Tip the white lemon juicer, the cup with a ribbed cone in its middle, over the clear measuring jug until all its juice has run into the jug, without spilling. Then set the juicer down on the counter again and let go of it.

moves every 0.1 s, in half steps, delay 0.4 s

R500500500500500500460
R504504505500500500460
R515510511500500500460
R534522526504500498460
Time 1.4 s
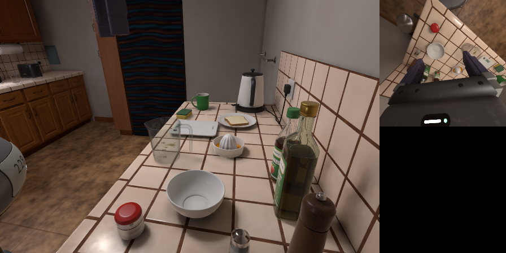C524 R468494347500600500446500584094e390404336

R555536541507500492460
R575550554511500488463
R588562564516500484500
R597570569520500481500
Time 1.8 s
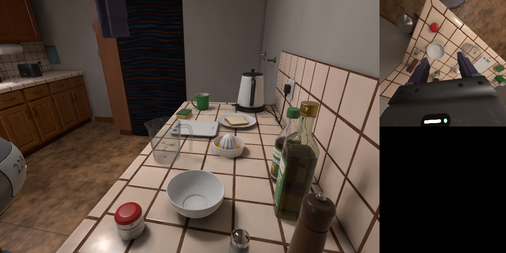C524 R470495349500600500446500584054e392405336

R602574572521500480500
R602576572522500478500
R600578571522502478500
R599580568520502477500
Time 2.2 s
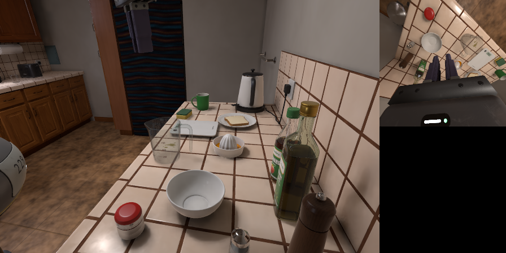C524 R483504358507599508445497584017e404409339

R598580567519502479500
R598582567519500479500
R595582568521500480500
R594584565522500478500
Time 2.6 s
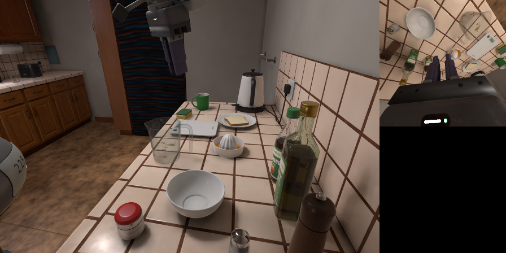C524 R500517370518597519445494584017e418418341

R594586565522500478500
R592588564522502478500
R590590565522502478500
R586592563523502476500
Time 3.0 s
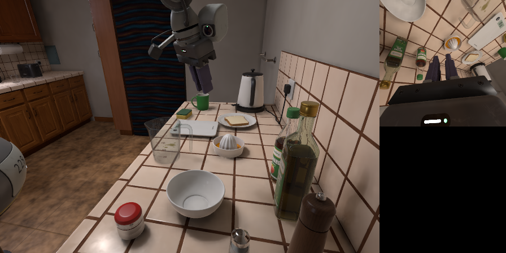C524 R516531381528592529444491583017e432431343

R583594561523500476500
R580596562524500474500
R575600561527500474500
R569598557526502475500
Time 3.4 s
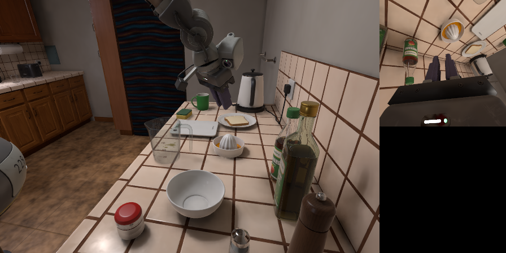C524 R531546392538584539444488582017e445448342

R557594549523502476500
R544576536518502480500
R527560525512502486500
R515536513
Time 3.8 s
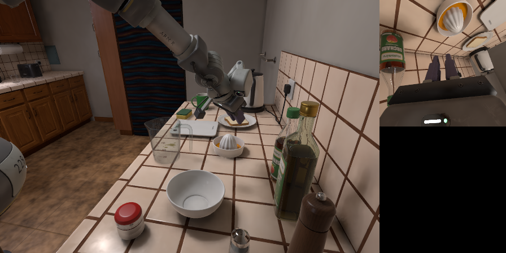C524 R544563402548572549441485579017e454472339

R506520506
hold
hold
hold
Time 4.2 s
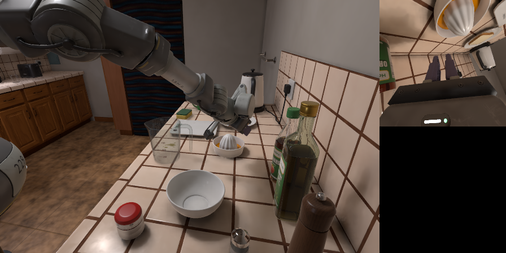C524 R550574407554564554441483579017e457491338

hold
hold
R499500502
R496512502
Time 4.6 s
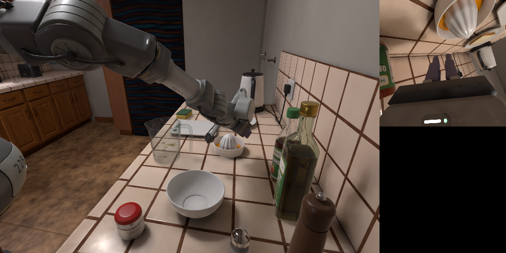C524 R550575407555564554441483579017e457493338

R495526504
R491550504
R490566506
R488568505
R492560507
R494546503
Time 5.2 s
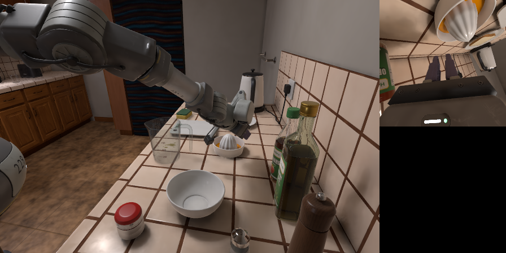C524 R550578408555564555441483579017e457496338

R496536502
R496522502
hold
hold
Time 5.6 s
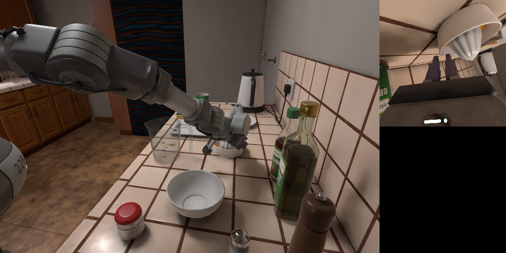C524 R548589409554564555441483579017e456506340

R500500500500500500483
hold
hold
hold
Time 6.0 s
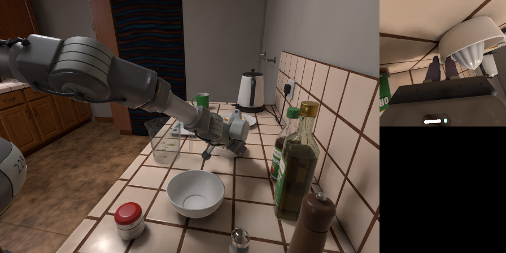C524 R548592409555564555441483579017e455508341

hold
hold
hold
hold
hold
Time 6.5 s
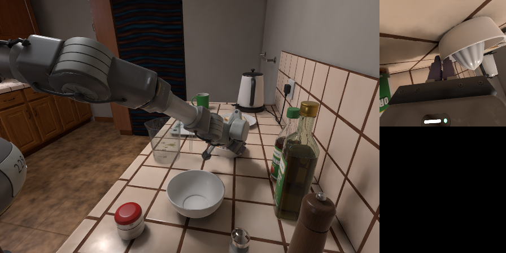C524 R548592409555564554441483579006e455508341

R498488499
R500474500
R500446500
R500420500500498500500
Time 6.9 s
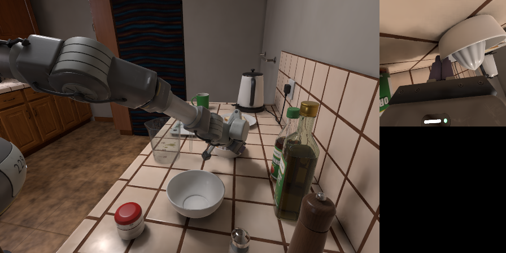C524 R548592409555564554441484579006e455508341

R499392502502496501500
R497372501502494501500
R490358497502490501500
R479356493500488500500
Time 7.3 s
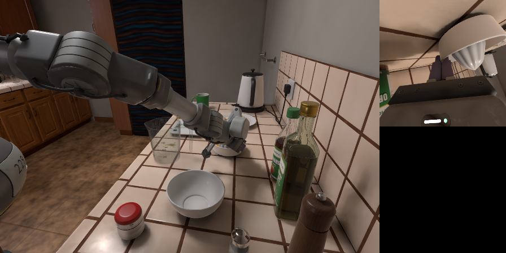C524 R548588409555564554441484579006e456502339

R464364486500488500500
R449380480502488501500
R432408473502488501500
R419434468501488503500
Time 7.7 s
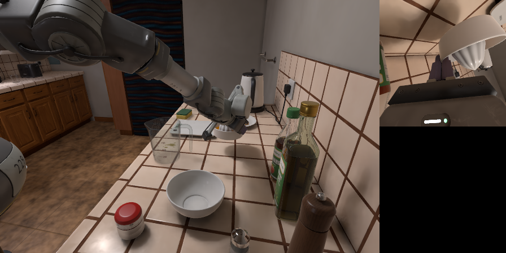C524 R547567409553563556438484577006e456482335

R403462461499488502500
R391480456500488500500
R385490455498486499500
R389494457498486496500
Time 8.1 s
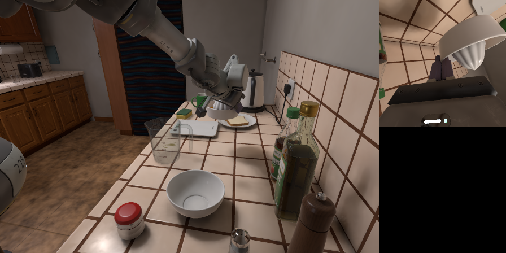C524 R539549406550563560433484573006e453465325

R399498463496486495500
R411506470496488495500
R427512475496488495500
R442518481496490495500
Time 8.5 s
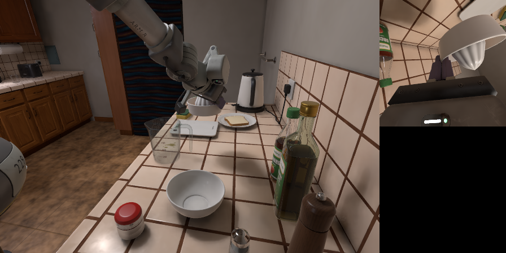C524 R522545399546564562428486568006e447457311

R457518487496492495500
R469514494496494495500
R483508497
hold
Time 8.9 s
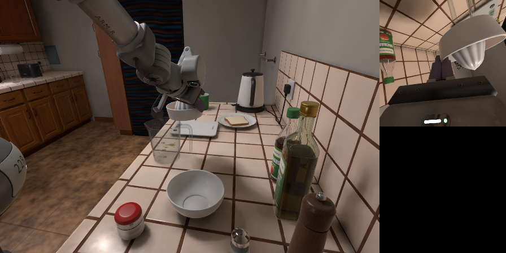C524 R507546394544564563424490564006e444455303

hold
hold
hold
hold
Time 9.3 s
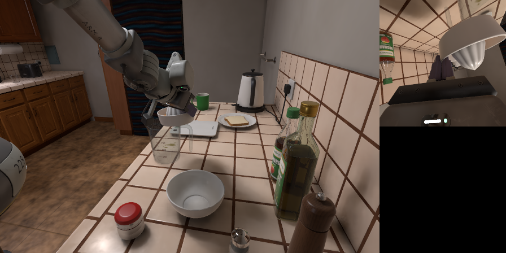C524 R502549393544564563421494562006e444455301

hold
hold
hold
hold
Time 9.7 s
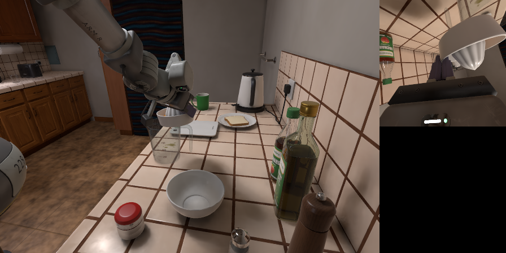C524 R502549393544564563421494561006e444455301

hold
hold
hold
hold
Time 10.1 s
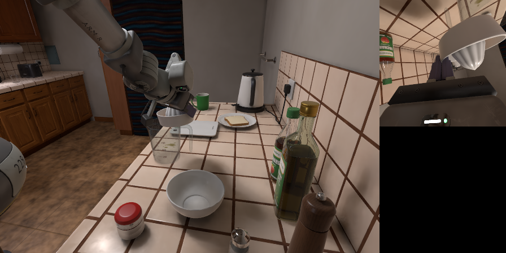C524 R502549393544564563421494561006e444455301

hold
hold
hold
hold
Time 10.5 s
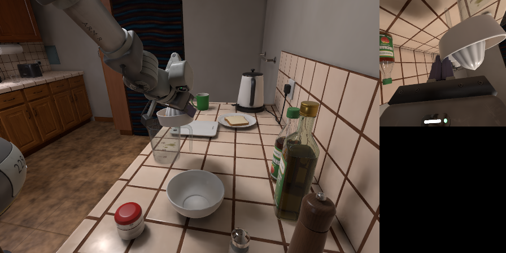C524 R502549393544564563421494561006e444455301

hold
hold
hold
hold
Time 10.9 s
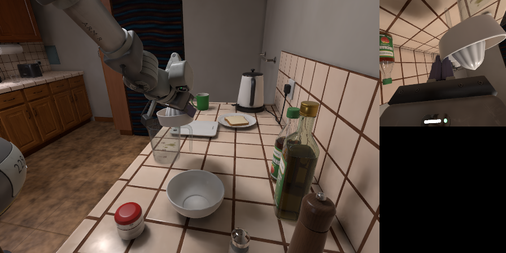C524 R502549393544564563421494561006e444455301

hold
hold
hold
hold
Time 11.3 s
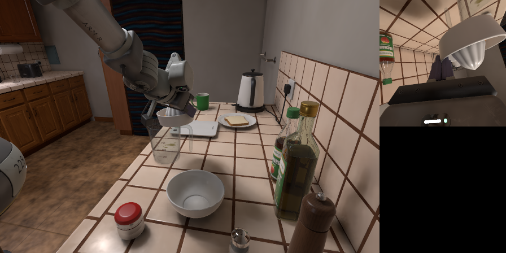C524 R502549393544564563421494561006e444455301

hold
hold
hold
hold
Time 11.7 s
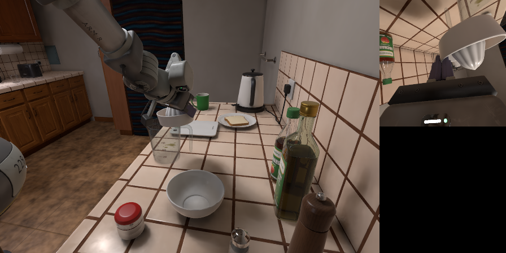C524 R502549393544564563421494561006e444455301

hold
hold
hold
hold
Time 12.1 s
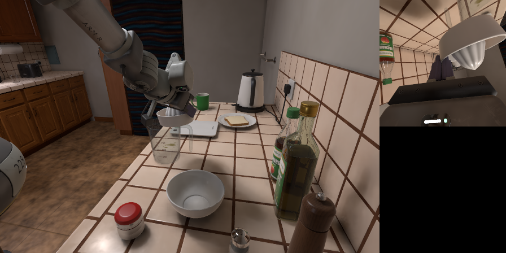C524 R502549393544564563421494561006e444455301

hold
hold
hold
R497494501499500497500
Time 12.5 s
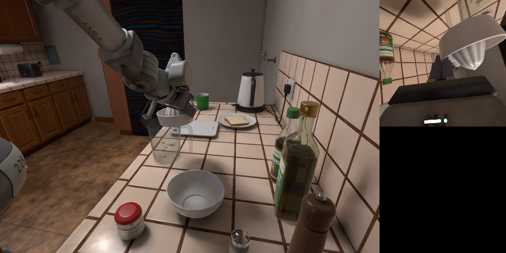C524 R502549393544564563421494561006e444455301

R495488501495500493500e496486507
R491480504488500484500e492468526
R489474507482500476500e489450544
R484470512477500468500e486436566
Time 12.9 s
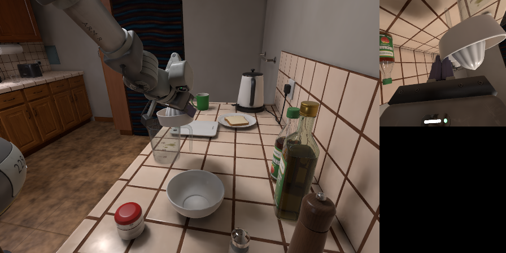C524 R502549393544564563421494561006e444455301

R479468516472500464500e482432580
R479468516472500464500e481436586
R480470514471500465500e480446583
R484472512475500467500
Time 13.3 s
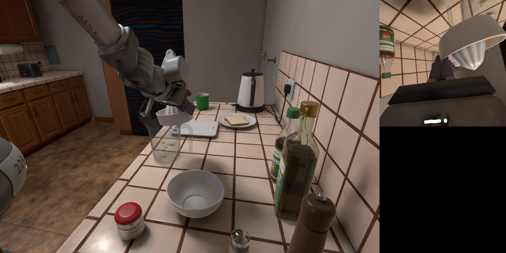C524 R501546393551564558421506562006e442449307

R484474512476500470500
R481478512477500471500
R480480514477500471500
R479482516477500471500
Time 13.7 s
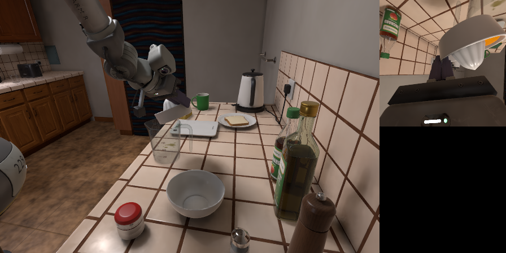C524 R498541396564561548425532558006e439439321

R479482516477502471500
R479482516477502471500
R478484515477500471500
R478486515477500471500e498508556
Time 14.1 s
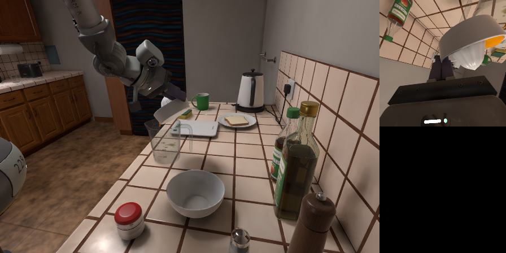C524 R496538398574555540433552552006e437435332

R478488515477500471500e501514556
R476490518478500469500e503520559
R475492520477500468500e501522563
R472494521475500467500e502530570
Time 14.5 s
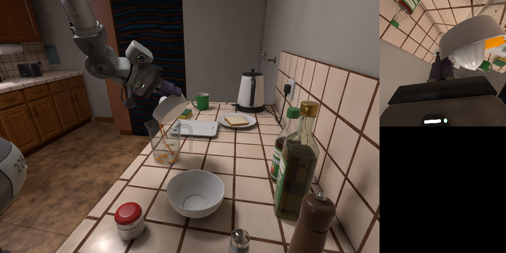C524 R492535400582546533443570544006e436434342

R470494524472500464500e501536574
R467494525471500463500
R465492529472500461500
R463492529472502461500
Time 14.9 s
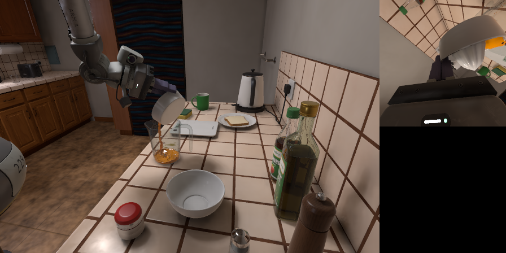C524 R488534403590535527457584534006e436437352

R460492530470502460500
R458494529470500460500
R461498528471500463500e488554574
R466500524478500469500
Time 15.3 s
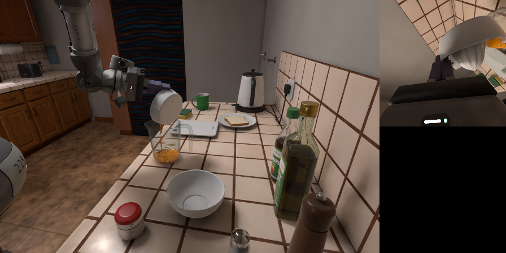C524 R483533408595520523476595518006e436444365

R476502518483500477500
R485502510
R494500503495500493500
hold
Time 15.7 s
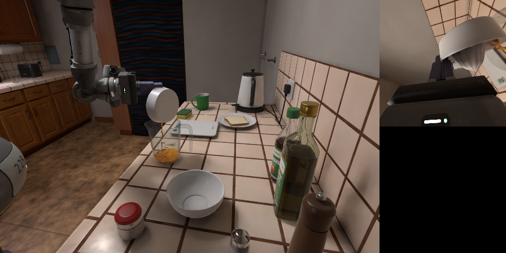C524 R477532412598502521498600501006e433452378

R500498500
hold
hold
hold
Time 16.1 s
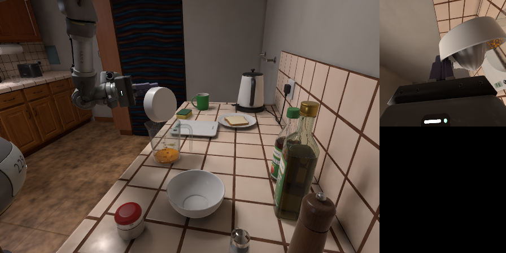C524 R474533414598495521506600495006e433455381

hold
hold
hold
hold
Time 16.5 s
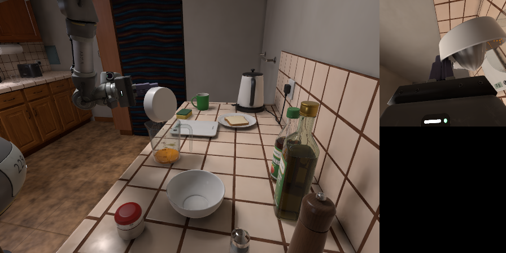C524 R474533414598495521506600495006e433455381

hold
hold
R501498498502500504500
R505496496507500508500
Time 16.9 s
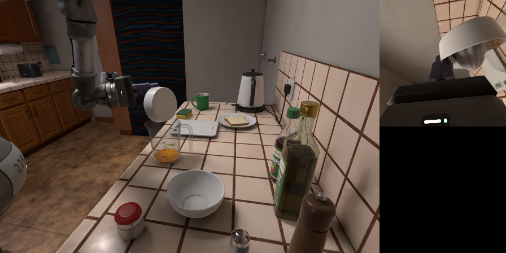C524 R474533414598495521506600495006e433455381

R509494492515500518500
R513492489520500525500
R515490486525500533500
R520490486528500536500e508446429
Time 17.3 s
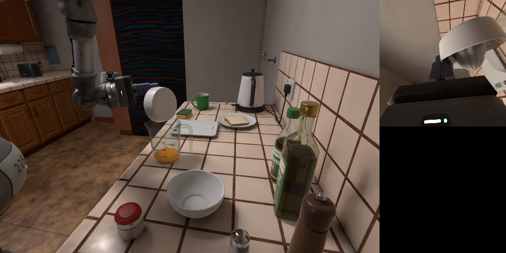C524 R475533414598496521505600496006e433454381

R537488487528500539500
R556486491530500540500
R576480492531500538500
R585478496531502538500
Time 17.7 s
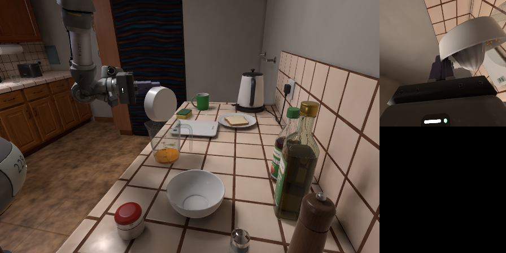C524 R477532413598508521490599508006e434447372

R592478497531504538500e502462416
R592484497531504538500
R590492496531504538500
R587498497532506537500
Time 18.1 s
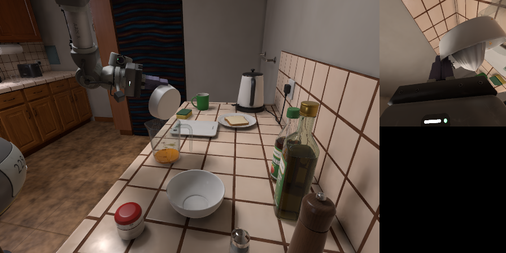C524 R486530411594526523469592525006e434438358

R584506495532506537500
R579512494532506537500
R577518493532506537500e529530450
R573522493533508535500
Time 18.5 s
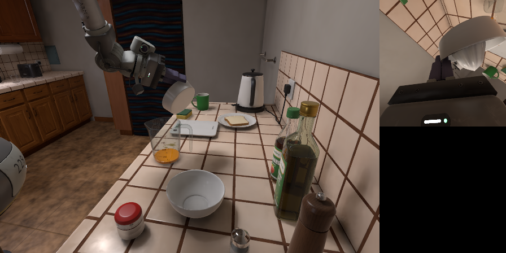C524 R501528411587541527451576542006e435435347

R570528494535508536500
R566534496535508536500
R563540494535508536500
R560546495536508534500
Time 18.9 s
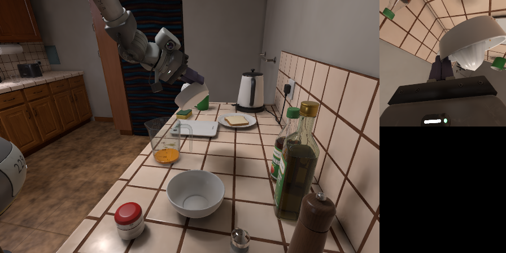C524 R514530410578554532439556556006e439439339

R559552494536508534500
R558560496537508532500
R559574497537510532500
R561588498535512531500
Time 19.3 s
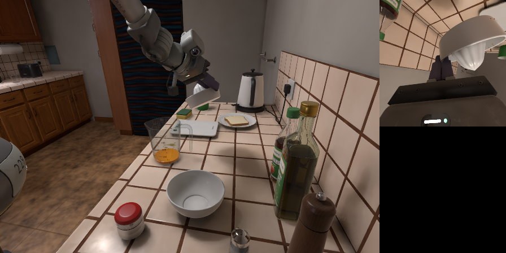C524 R527537409566562541432526569006e445447335

R562606501531514527500
R556622502525514521500
R546634503516512512500
R537640503
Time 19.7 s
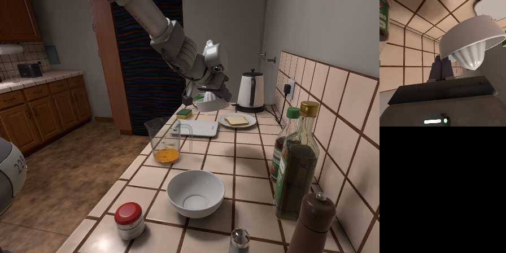C524 R535546409558564550433502574006e451461333

R527638501502506501500
R515630502
R506608501
R502584501
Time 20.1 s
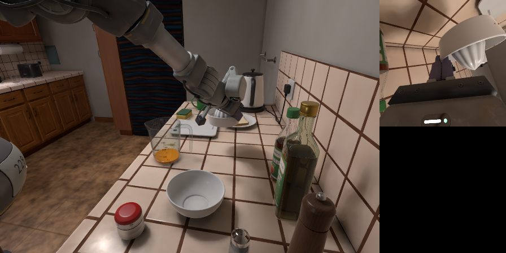C524 R545566409554564555439484578006e456483337

R500556500
R498536499
R497518501
R498508499
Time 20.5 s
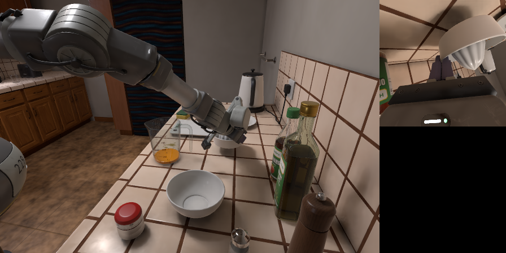C524 R548586409555564554441484579006e456501342

hold
hold
hold
R497500501500500500511
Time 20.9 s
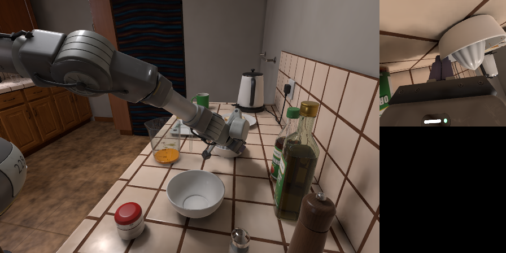C524 R548592409555564554441484579006e455506343

hold
hold
hold
R500500500
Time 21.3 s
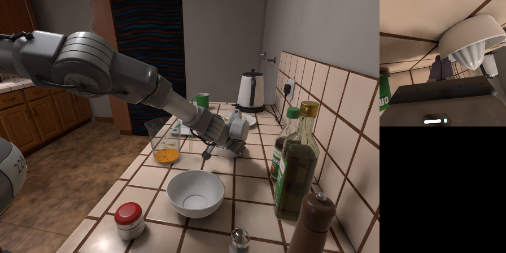C524 R548592409555564554441484579006e455506343

hold
R501494498
R501484498
R503462495
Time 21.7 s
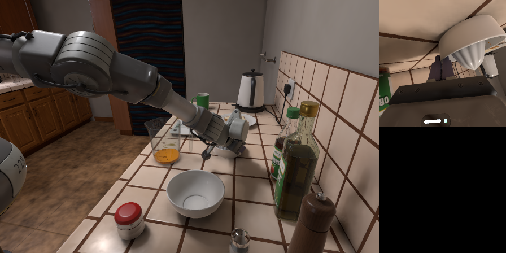C524 R548592409555564554441484579017e455506343

R506438494
R508414491500500500540
R508396491500500500540
R506388490502500501540e499394493
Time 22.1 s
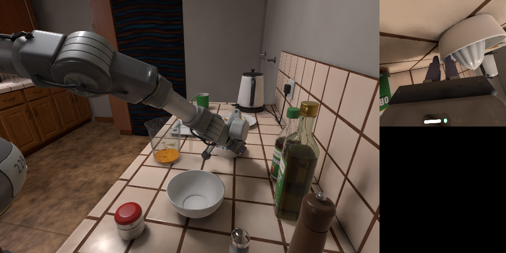C524 R548591409555564554441484579017e455504343

R504388493502500501540
R503402495500500500540
R501426498500498500540
R500452500500498500537
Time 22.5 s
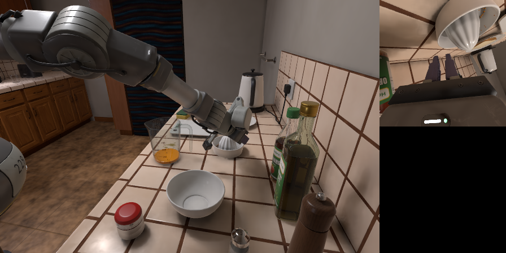C524 R549577408555563554441484579017e457490340

hold
hold
R500496500
hold
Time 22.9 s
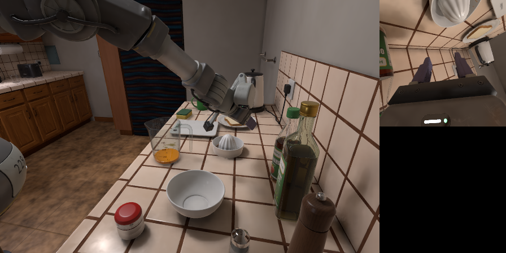C524 R550562407555563555441484579059e455478340

hold
hold
hold
hold
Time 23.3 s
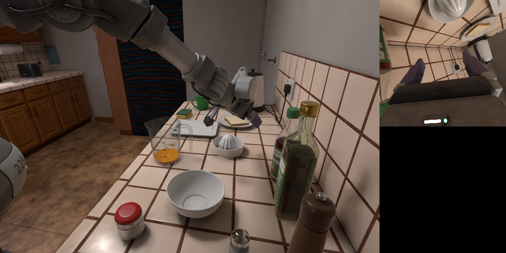C524 R550560407555563555440483579094e455477340

hold
hold
hold
hold
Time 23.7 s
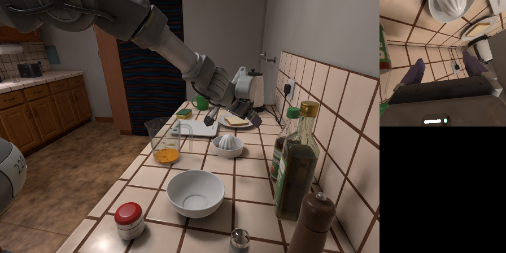C524 R550560407555563555440483579094e455477340

hold
hold
hold
hold
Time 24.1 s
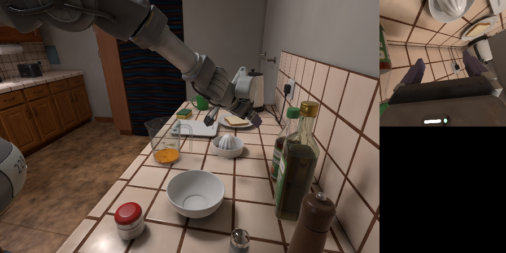C524 R550560407555563555440483579094e455477340

hold
hold
hold
hold
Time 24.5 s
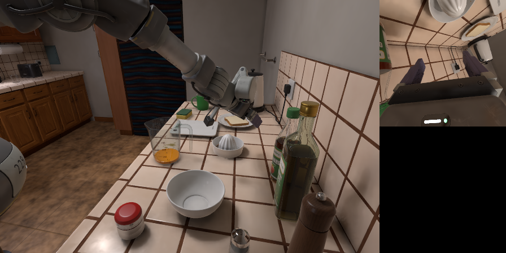C524 R550560407555563555440483579094e455477340

hold
hold
hold
hold
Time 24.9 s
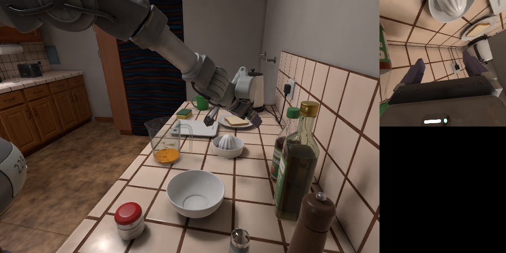C524 R550560407555563555440483579094e455477340

done
